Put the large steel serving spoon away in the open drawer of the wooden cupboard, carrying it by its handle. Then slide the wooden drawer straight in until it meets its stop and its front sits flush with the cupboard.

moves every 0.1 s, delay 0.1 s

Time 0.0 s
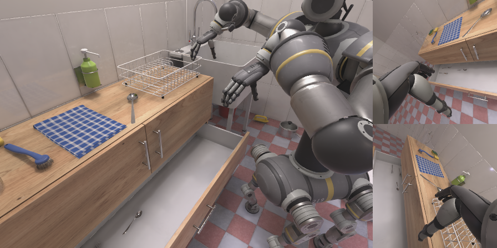C535 R519571482500600500402500481081t513490603i518589604m503590605r489590602l476588586e586542551 L539573385500600500598500520081t513510603i518411604m503410605r489410602l476412586e566557315

hold
R499505500500500499500 L499505500500500499500
R498515500e498505499 L495519499501500497500e493516499
R497523500500500498500e500507499 L490537498501500494500e486534498
R496526499e503505498 L487550497501500491500e484545498
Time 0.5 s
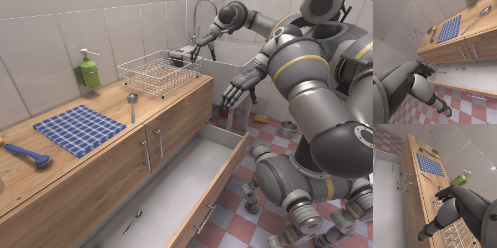C535 R519576482502600500402502481081t513490603i518589604m503590605r489590602l476588586e586543551 L538579385503600501598497520081t513510603i518411604m503410605r489410602l476412586e565560314

R496525499501500498500e501506497 L489547498502500491500e486543498
R498524500501500498500e496510497 L495535499502500494500e486536499
R497517500500500498500e495508498 L497519500501500497500e491521500
Re499502499 L498506500500500499500
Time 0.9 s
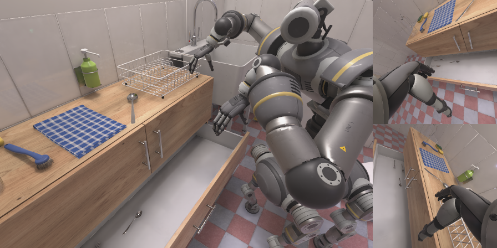C535 R517587482505600501402506481081t513490603i518589604m503590605r489590602l476588586e585547550 L535597384515599503597485520081t513510603i518411604m503410605r489410602l476412586e559578313

R502498500500500500500
hold
hold
R490504498t500501500i500499500m500499500r500499500
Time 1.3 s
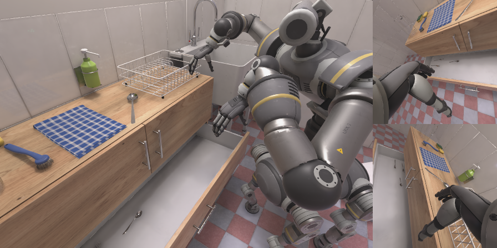C535 R517587481506600501402506481081t513490603i518589604m503590605r489590602l476588586e585547550 L534597384515599503597485520081t513510603i518411604m503410605r489410602l476412586e558580313

R482504495t500504501i500496501m500496500r500496500l500497502
R467509490t500507501i500493501m500492500r500493500l500495503
R454513486t500509501i500491501m500490500r500490500l500492504
R448515485t500511500i500490500m500489500r500489500l501491504
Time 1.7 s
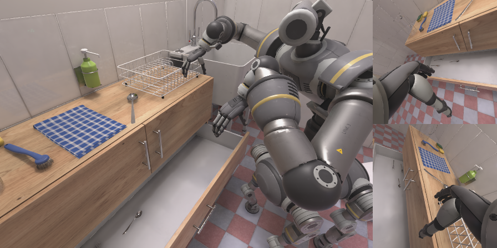C535 R507590478506600501402506481076t513495604i518583605m503584605r490584602l476584588e574557548 L534597384515599503597485520081t513510603i518411604m503410605r489410602l476412586e558580313

R447515485500500500500t500511500i500490500m500489500r500489500l501490503e450545472
R446515486497499498500t500511500i500489500m500489500r500489500l500491502
R445516488493499495500t500511500i500489500m500489500r500489500l500490501
R444518491490499493500t500512500i500489500m500489500r500489500l500490500
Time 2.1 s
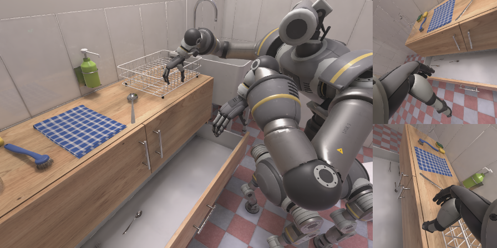C535 R484596472509600497402509480050t513508605i518570606m503570605r490571602l477572592e551578537 L535597384515599503597485520081t513510603i518411604m503410605r489410602l476412586e558579313

R444519493489499493500t500504500i500499500m500499500r500495500l500495500
R445519495489498493500t501515497i500493499m500496499r500495500l500495500
R445520496489498492500t500499500i500497500m500498500r500498500l500499500
R448520499490499492500t500501500i500495500m500495500r500497500l500497500
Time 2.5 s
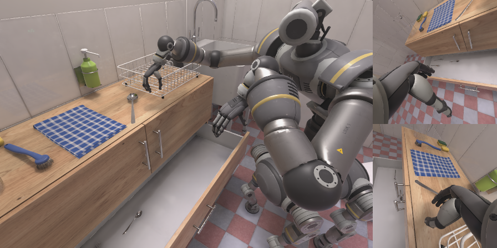C535 R460605468522596482405517475030t513520604i518562605m503564605r490562602l477564592e537586523 L534597384515599503597485520081t513510603i518411604m503410605r489410602l476412586e558580313

R452519501490499494500t500504500i500497500m500498500
R458516502491499495500t502521495i500490498m500495499
R464514503493500496500t500501500i500499500m500499500
R470512503495500497500t499494501i500503500
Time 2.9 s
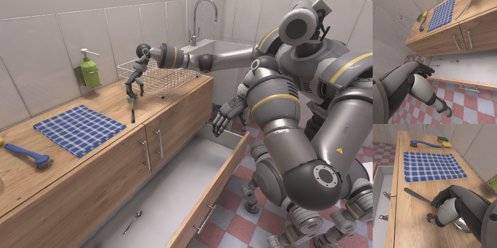C535 R441612467533590470407524471015t514529602i518555604m503559605r490560602l477562592e524586505 L534597384515599503597485520081t513510603i518411604m503410605r489410602l476412586e558580313

R478509504
R487506503
hold
R498501501
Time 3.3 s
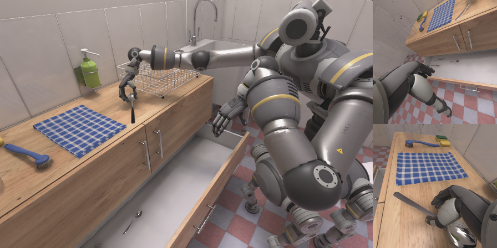C535 R433616468534588467408525470028t512519604i518560605m503560605r490560602l477562592e517578492 L534597384515599503597485520081t513510603i518411604m503410605r489410602l476412586e558580313

hold
hold
R503504499
R505508498500499501500
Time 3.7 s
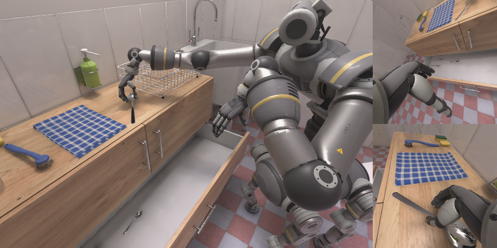C535 R433616468534588467408524470028t512519604i518560605m503560605r490560602l477562592e517578491 L534597384515599503597485520081t513510603i518411604m503410605r489410602l476412586e558580313

R504513498
R501515499
R500513499
R500508500
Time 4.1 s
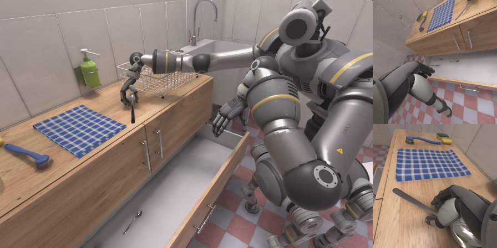C535 R434622467534588467408524469028t512519604i518560605m503560605r490560602l477562592e518582493 L534597384515599503597485520081t513510603i518411604m503410605r489410602l476412586e558580313

hold
hold
R500501500
hold
hold
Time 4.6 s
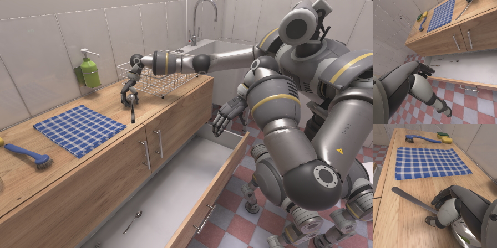C535 R434623467533588467408523469028t512519604i518560605m503560605r490560602l477562592e518583493 L534597384515599503597485520081t513510603i518411604m503410605r489410602l476412586e558580313

hold
hold
R500502500
R500503499
R500504499
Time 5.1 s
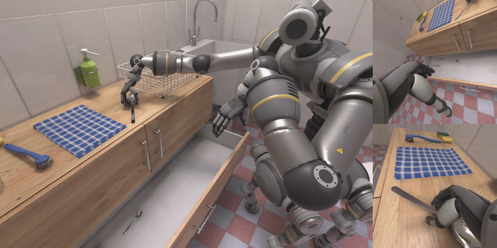C535 R434624467533588467408523469028t512519604i518560605m503560605r490560602l477562592e518583493 L534597384515599503597485520081t513510603i518411604m503410605r489410602l476412586e558580313

R501504500
R501505500
R500500500
Rr499502501
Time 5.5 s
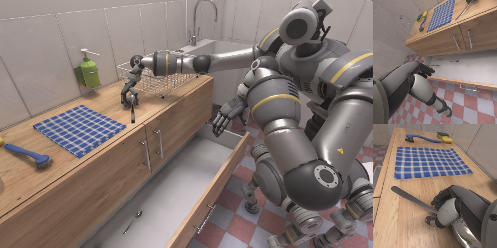C535 R434624467533589467408523469028t512519604i518560605m503560605r490559601l477562592e519583493 L535597384515599503597485520081t513510603i518411604m503410605r489410602l476412586e558580313

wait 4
Rt500503500i500498500m500498500r500498500l500498500
R500502500t500505500i500496500m500495500r500495500l500495500
hold
Rt500504500i500496500m500495500r500495500l500495500
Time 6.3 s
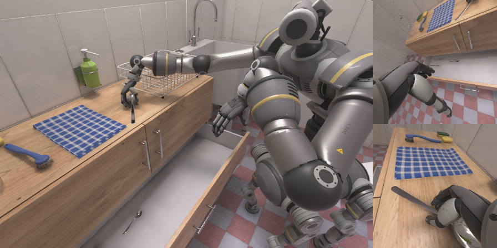C535 R434624467533588467408523469024t512521604i518558605m503558605r489557602l477560592e518583492 L534597384515599503597485520081t513510603i518411604m503410605r489410602l476412586e558580313

Rt500504500i500496500m500495500r500496500l500495500
Ri500496500m500495500r500496500l500495500
Rt500504500i500496500m500495500r500496500l500494500
Rt500504500i500496500m500495500r500496500l500494500
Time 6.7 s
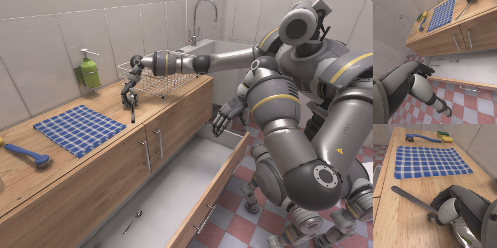C535 R434624467534588467408523469014t512526604i518553605m503552605r489552602l477554592e518583492 L534597384515599503597485520081t513510603i518411604m503410605r489410602l476412586e558580313

Rt500504500i500496500m500495500r500496500l500494500
Rt500504500i500496500m500495500r500496500l501494500
Rt500499500i500501500m500495500r500496500
Rt501506498i500497499m500499499r500496500
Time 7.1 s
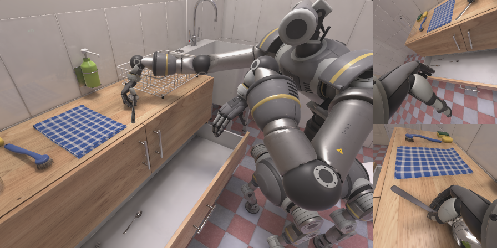C535 R434624467534588467408523469006t513529605i518550605m503546605r489547602l476546592e518583492 L534597384515599503597485520081t513510603i518411604m503410605r489410602l476412586e558580313

Rt502516494i499492497m500498498
Rt503525489i499487495m500496497
Rt502523489i499487495m500495497
Rt500517492i500486494m501492496r500499500
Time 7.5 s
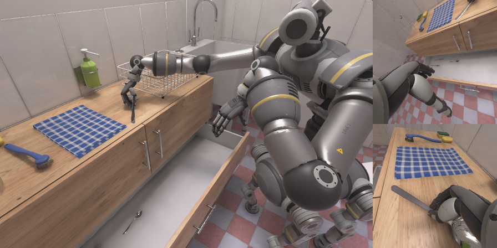C535 R434624467533588467408523469000t515536602i517549605m503544605r489543602l477544592e518583492 L534597384515599503597485520081t513510603i518411604m503410605r489410602l476412586e558580313

Ri500485494
Rr500499500l500499500
hold
hold
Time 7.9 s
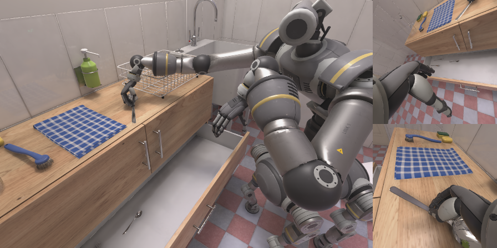C535 R434624467533588467408523469000t515537602i519547604m504543605r489542602l477544592e518583492 L534597384515599503597485520081t513510603i518411604m503410605r489410602l476412586e558580313

R501498500
R501494500
R500487500t500519491m500491494r500499500l500498499
R501480499
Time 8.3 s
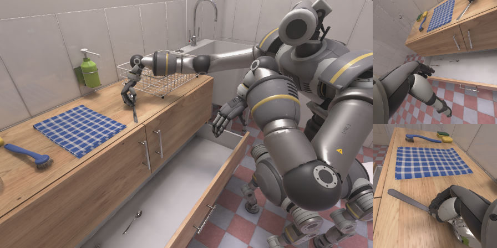C535 R435623467534588467408524469000t514536603i519545604m504544605r489542602l477543592e519583493 L534597384515599503597484520081t513510603i518411604m503410605r489410602l476412586e558580313

R503475498
R505474497t502521490i498490496m501494497
R505478496
R505485497
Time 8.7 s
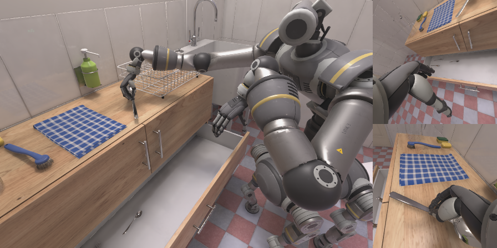C535 R436613466533588467408523469000t514537603i519545604m503544605r489541602l477541591e519581496 L534597384515599503597485520081t513510603i518411604m503410605r489410602l476412586e558580313

R503492499
hold
hold
hold
R505500496
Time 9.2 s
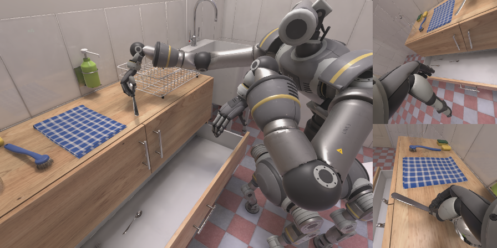C535 R437609466534588467408524469000t514538603i519546605m504545606r489541602l477541591e519581497 L534597384515599503597485520081t513510603i518411604m503410605r489410602l476412586e558580313

R511499491
R522499485
R532498478
R540498473
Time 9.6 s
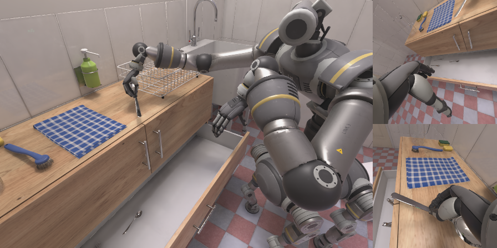C535 R442609462533588467408523469000t514538603i519546605m504545606r489541602l477541591e522585501 L534597384515599503597485520081t513510603i518411604m503410605r489410602l476412586e558580313

R543498471e518515521
R544499470500501500500
R545500470500502500500
R545504471499506500500
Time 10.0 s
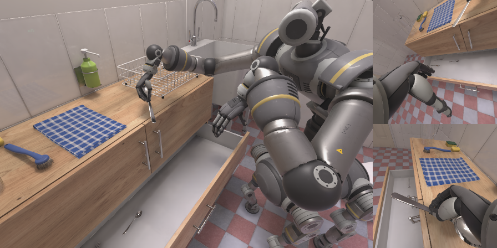C535 R460608450533589467407523470000t514538603i519546605m504545606r489541602l477541591e530593510 L534597384515599503597485520081t513510603i518411604m503410605r489410602l476412586e558580313

R545509473498511500500
R544516476497514500500
R542522479497515500500
R539531483497515500500
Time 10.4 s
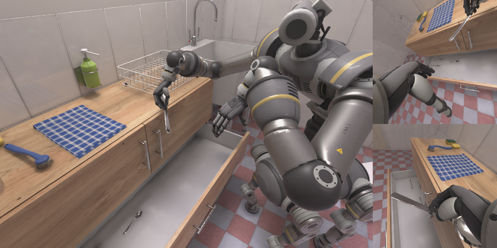C535 R479612439527588461404522483000t514538603i519546605m504545606r489541602l477541591e538600515 L534597384515599503597485520081t513510603i518411604m503410605r489410602l476412586e558580313

R535538488497514500500
R529544494498514499500
R523547498498514500500
R517550502498514500500
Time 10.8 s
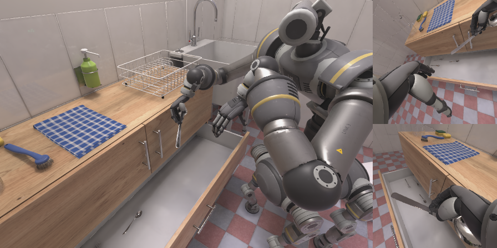C535 R494628433517586453402522504000t514538603i519546605m504545606r489541602l477541591e549609518 L534597384515599503597485520081t513510603i518411604m503410605r489410602l476412586e558580313

R513551506498515500500e530518503
R510552508498515500500e529517502
R509552509498514501500e530518498
R507553510498514501500e530519495
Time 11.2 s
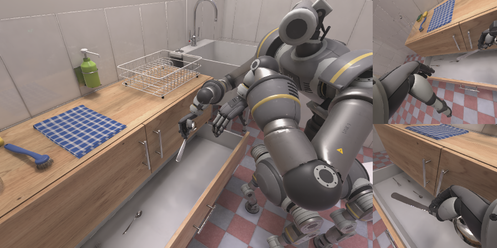C535 R500650435506585447406522524000t514538603i519546605m504545606r489541602l477541591e562618520 L534597384515599503597485520081t513510603i518411604m503410605r489410602l476412586e558580313

R507552510498514501500e528518493
R508552510499510500500e524516492
R507552510500506500500e520513492
R506551510500503500500e516510492
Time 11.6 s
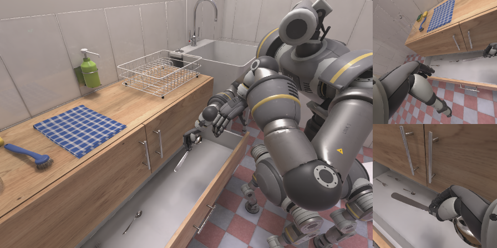C535 R503673439495583444411522541000t514538603i519546605m504545606r489541602l477541591e574625517 L534597384515599503597485520081t513510603i518411604m503410605r489410602l476412586e558580313

R506551509e513510491
R506552510e511510489
R507552509e510511487
R507551510e508511484
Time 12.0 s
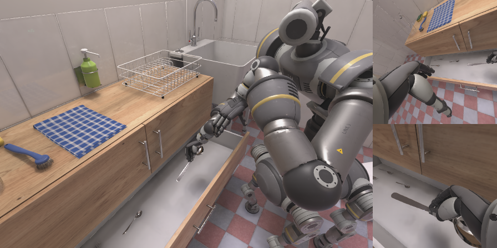C535 R505696443494583444413522543000t514538603i519546605m504545606r489541602l477541591e580630513 L534597384515599503597485520081t513510603i518411604m503410605r489410602l476412586e558580313

R507552510e506512481
R506551509e503513477
R505551509e501513473
R503549508e497513468
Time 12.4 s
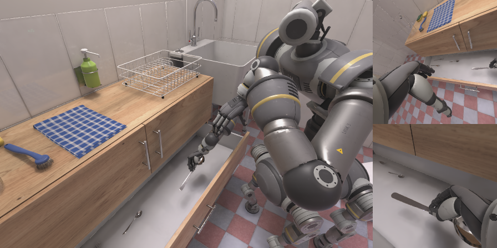C535 R508718447494583444412522543000t514538603i519546605m504545606r489541602l477541591e583635505 L534597384515599503597485520081t513510603i518411604m503410605r489410602l476412586e558580313

R503546506e494513464
R502539504e492511464
R502531503e491508466
R501521502e492505474
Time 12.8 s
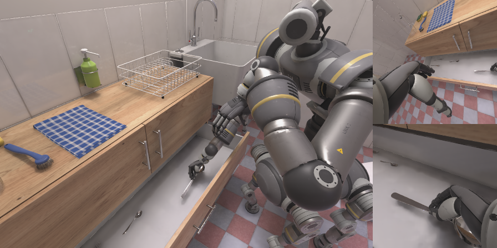C535 R509738450494583444412522543000t514538603i519546605m504545606r489541602l477541591e580640490 L534597384515599503597485520081t513510603i518411604m503410605r489410602l476412586e558580313

R501513500e494503482
R500506500e497501491
Re500500498
hold
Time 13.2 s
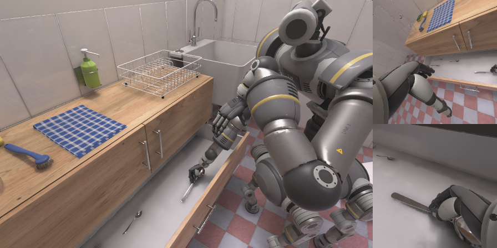C535 R510744450494583444412522543000t514538603i519546605m504545606r489541602l477541591e578642482 L534597384515599503597485520081t513510603i518411604m503410605r489410602l476412586e558580313

hold
hold
R500502500
R500504500
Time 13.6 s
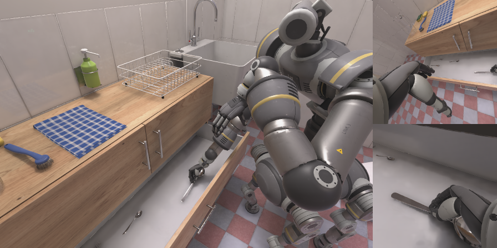C535 R510744450494583444413522543000t514538603i519546605m504545606r489541602l477541591e578642482 L534597384515599503597485520081t513510603i518411604m503410605r489410602l476412586e558580313

R500505500
R499504501
R499503500
R500503500
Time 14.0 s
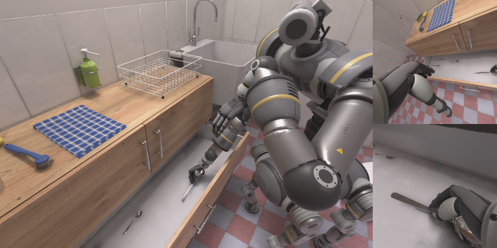C535 R510746450494583444413522543000t514538603i519546605m504545606r489541602l477541591e576642479 L534597384515599503597485520081t513510603i518411604m503410605r489410602l476412586e558580313

R501503500
R500500500
hold
hold
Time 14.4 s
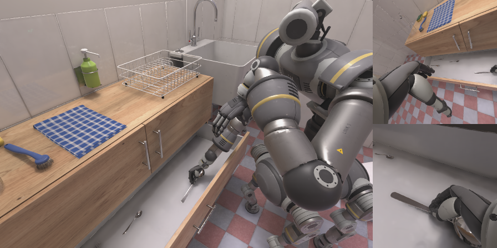C535 R510747450494583444412522543000t514538603i519546605m504545606r489541602l477541591e576642477 L534597384515599503597485520081t513510603i518411604m503410605r489410602l476412586e558580313

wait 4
Rt501515492i499492496m500496497r500503501l499503501
Rt500498499i499503499m499507500r500508501l498511502
Rt499480502i500515501m499520502r499523501l498521501
Rt499475502i500517501m500516500r500519500l500520500
Rt499475502i499517501m500513499r500514500
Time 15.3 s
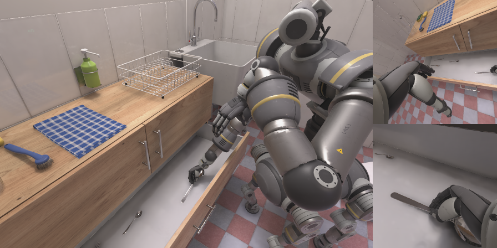C535 R510747450494583444413522543004t514535603i518550604m503552606r489549603l475551593e576642477 L534597384515599503597485520081t513510603i518411604m503410605r489410602l476412586e558580313

R501501501t499488500i499508500m500506498r501509500l501508499
Rr500510500l500507499
Rr500512500l501507499
Rt500501500r499513500l501506499
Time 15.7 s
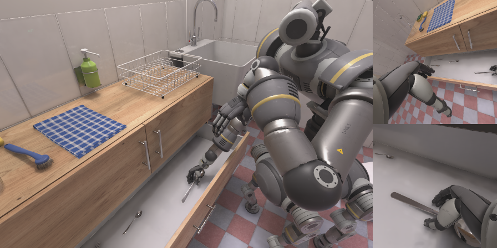C535 R510746450494583445413522543040t512512604i517566605m503565605r490560601l477565592e576642478 L534597384515599503597485520081t513510603i518411604m503410605r489410602l476412586e558580313

Rl501504499
Rr499511501l500499500
Rr498509501l499497501
Rr498509501
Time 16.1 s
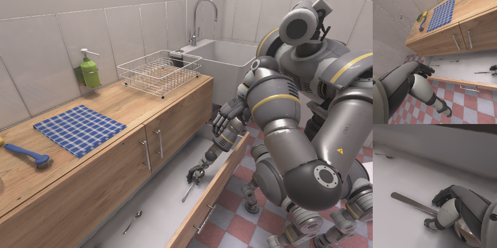C535 R510746450494583445413522543040t512513604i517566605m503566605r490566601l478570591e576642478 L535597384515599503597485520081t513510603i518411604m503410605r489410602l476412586e558580313

hold
Rr498509502
R499499502
R500494502
R500485501500500501500
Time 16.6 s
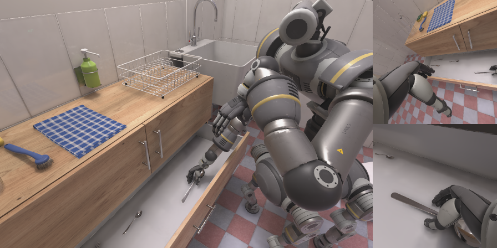C535 R510746450494583445413522543040t512513604i517566605m503566605r490567602l477568592e576642478 L535597384515599503597485520081t513510603i518411604m503410605r489410602l476412586e558580313

R500475499502500501500r499500500
R501464498506501500500r501494500
R501455498511502500500r501492500e518492534
R501450497514502500500
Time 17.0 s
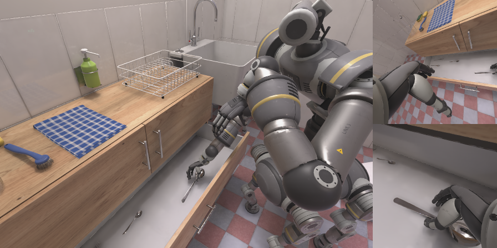C535 R510736450493586449413519545040t512513604i517566605m503566605r488572603l477568592e583641491 L534597384515599503597485520081t513510603i518411604m503410605r489410602l476412586e558580313

R501447496515502501500
R505449492516502501500
R509452486516503501500e508501500
R517460476516503500500
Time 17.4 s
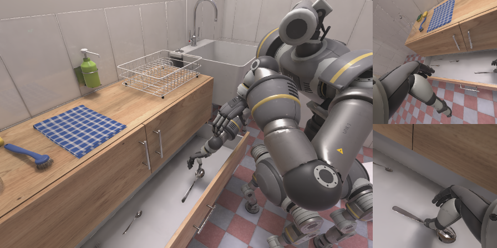C535 R511714449490595469414508551040t512513604i517566605m503566605r489566603l477568592e589638499 L534597384515599503597485520081t513510603i518411604m503410605r489410602l476412586e558580313

R525472468516503500500
R530485462516503500500
R532494459516502501500e508511456
R532498458513502501500e507508458
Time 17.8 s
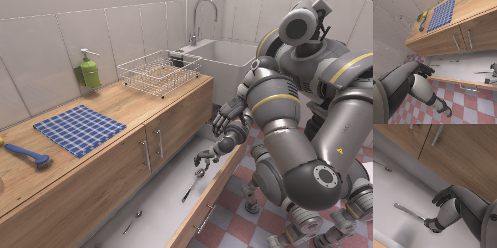C535 R521701437489599493416495555040t512513604i517566605m503566605r489566603l477568592e594642489 L534597384515599503597485520081t513510603i518411604m503410605r489410602l476412586e558580313

R532499458508501500500e509505461
R533502459504501500500e512503465
R533505460502500500500e512501468
R530515463e509500469
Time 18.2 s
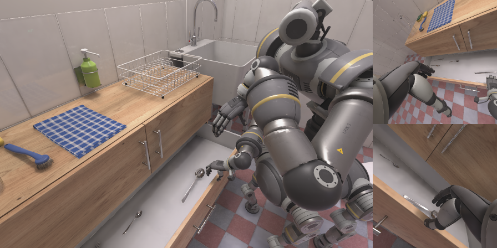C535 R535701420488599507418486555040t512513604i517566605m503566605r489566603l477568592e598644472 L534597384515599503597485520081t513510603i518411604m503410605r489410602l476412586e558580313

R524527468e502499471
R516538478e487499477
R506544489e473499484
R500540498e471498488
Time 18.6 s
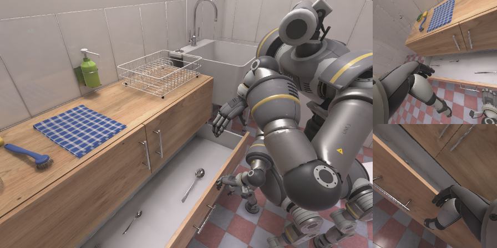C535 R546711406488599508417486555040t512513604i517566605m503566605r489566603l477568592e598644460 L534597384515599503597485520081t513510603i518411604m503410605r489410602l476412586e558580313

R498529501e479498491
R498515502e488498495
R500506501e495499499
hold
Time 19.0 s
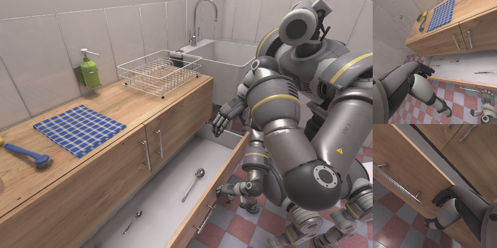C535 R545724406488599508418486555040t512513604i517566605m503566605r489566603l477568592e589643455 L534597384515599503597485520081t513510603i518411604m503410605r489410602l476412586e558580313

hold
R499500501
R497500502
R493500504e492500504
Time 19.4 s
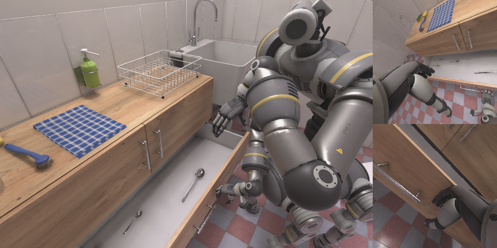C535 R545725406488599507417486555040t512513604i517566605m503566605r489566603l477568592e588643455 L534597384515599503597485520081t513510603i518411604m503410605r489410602l476412586e558580313

R487500509e485500508
R481500513500501499500e485499511
R475499517e486499513
R464501525e483499517
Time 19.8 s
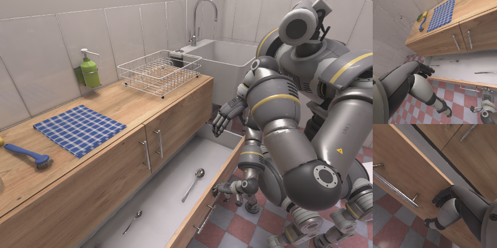C535 R541724408489599507418487555037t512513604i517566605m503561605r489566603l477568592e584643458 L535597384515599503597485520081t513510603i518411604m503410605r489410602l476412586e558580313

R457503530m500513501e479498519
R456503531m501516502r500501499
R459502529m501516501
R459501528m501515500
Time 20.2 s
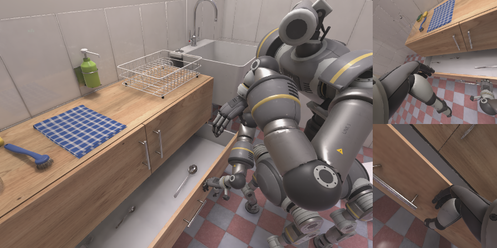C535 R528724417488599508418485556036t512513604i517566605m503559605r489566602l477568592e577643464 L534597384515599503597485520081t513510603i518411604m503410605r489410602l476412586e558580313

R459501528m501515500
R458500529m501515500
R458500529m501515500
R458499529m501514499
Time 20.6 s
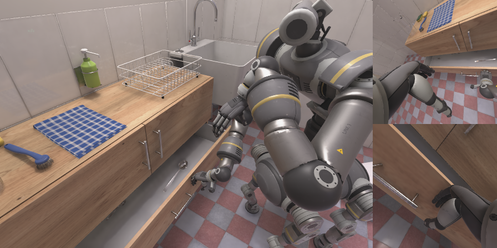C535 R513725427488599508418486556039t513513604i517566605m503564606r489566602l477568592e571641468 L535597384515599503597485520081t513510603i518411604m503410605r489410602l476412586e558580313

R458499528
R458499528e476490507
R458499528
R459498528
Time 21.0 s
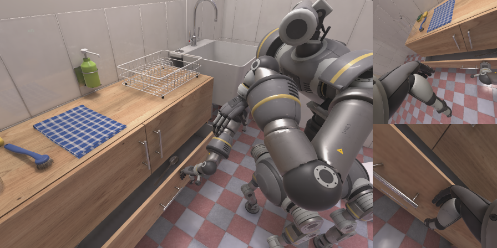C535 R498725437488599508418486556040t513513604i517566605m503566605r489566602l477568592e563638471 L535597384515599503597485520081t513510603i518411604m503410605r489410602l476412586e558580313

R463498525
R469498521
R477498516
R484498511500499500500m501510499
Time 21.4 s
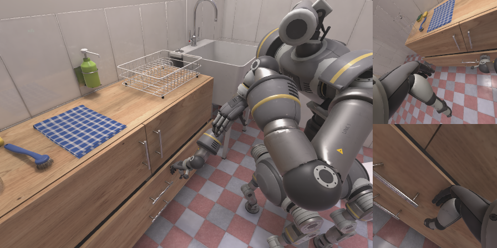C535 R485725446489599508418486556041t513513604i517566605m503568605r489566602l477568592e556635470 L534597384515599503597485520081t513510603i518411604m503410605r489410602l476412586e558580313

R490498506m500509499
hold
Rm500508499
hold
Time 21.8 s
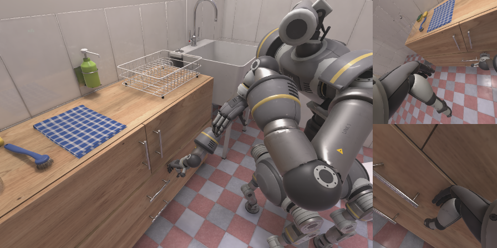C535 R482725448488599507418486556040t513513604i517566605m503567605r489566602l477568592e554634469 L534597384515599503597485520081t513510603i518411604m503410605r489410602l476412586e558580313

hold
R493498505
R491498506m501508500
R490498507
R489498507
R490498507
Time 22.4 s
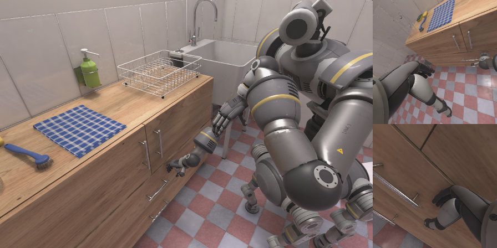C535 R480725449488599508418486556040t513513604i517566605m503566605r489566602l477568592e553633469 L534597384515599503597485520081t513510603i518411604m503410605r489410602l476412586e558580313

R490498507
R490498507
R489499508
R487499509
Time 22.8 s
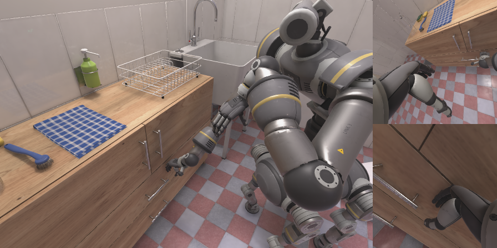C535 R479725450487599508418485556038t513513604i517566605m503562605r489566602l477568592e553633468 L535597384515599503597485520081t513510603i518411604m503410605r489410602l476412586e558580313

R500501500500500499500m501514499
R501501500m502517499
hold
hold
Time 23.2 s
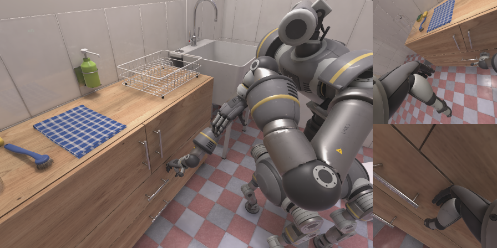C535 R480725449487599508419485557041t512513604i517566605m504568605r489566602l477568592e553633468 L534597384515599503597485520081t513510603i518411604m503410605r489410602l476412586e558580313

Rm501508500
Rm501507500
R498498501500498499500t500497500i500503500m501509500r500503500l500503500
R506497497t500493500i500506500m501512499r500506500l500506500
R516496490t500490500i500509500m501516498r500509500l501506500
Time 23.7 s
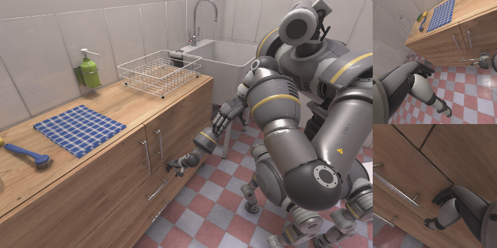C535 R480725449488599508418485556043t512513604i517566605m504570605r489567602l477569592e553633468 L534597384515599503597485520081t513510603i518411604m503410605r489410602l476412586e558580313

R530491481t500489500i500511500m500512498r500511500l500507499
R538483475500500499500t500488500i500511500m499504500r500510500l500508497
R537473475t500488500i500509500m499502501r500509500l500508497
R531468479t500489499i500508500m499504502r500511500l499510495e516504519
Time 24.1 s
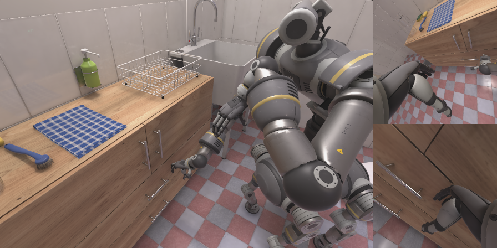C535 R491721442488599508418486555069t512501605i518578606m504586604r489579602l477577591e561637475 L534597384515599503597484520081t513510603i518411604m503410605r489410602l476412586e558580313

R523474485i500507499l499508496e509502514
R514483490i500505499
R506492495
hold
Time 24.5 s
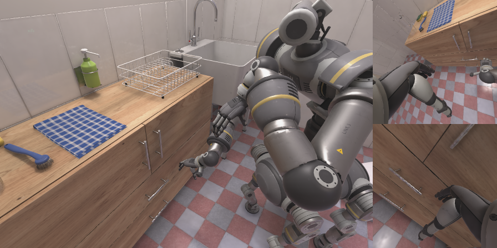C535 R501710435489599508418486555081t512490604i518588605m503590605r489589602l476588586e566638481 L534597384515599503597484520081t513510603i518411604m503410605r489410602l476412586e558580313

R500500500
hold
hold
hold
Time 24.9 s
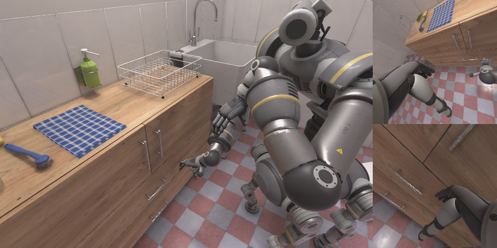C535 R502709435489599508418486555081t512490603i518589604m503590606r489590602l476588586e566638481 L534597384515599503597485520081t513510603i518411604m503410605r489410602l476412586e558580313

hold
hold
hold
hold
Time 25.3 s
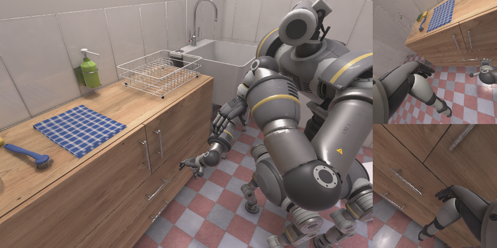C535 R502709435489599508418486555081t512490603i518589604m503590606r489590602l476588586e566638481 L534597384515599503597485520081t513510603i518411604m503410605r489410602l476412586e558580313

done
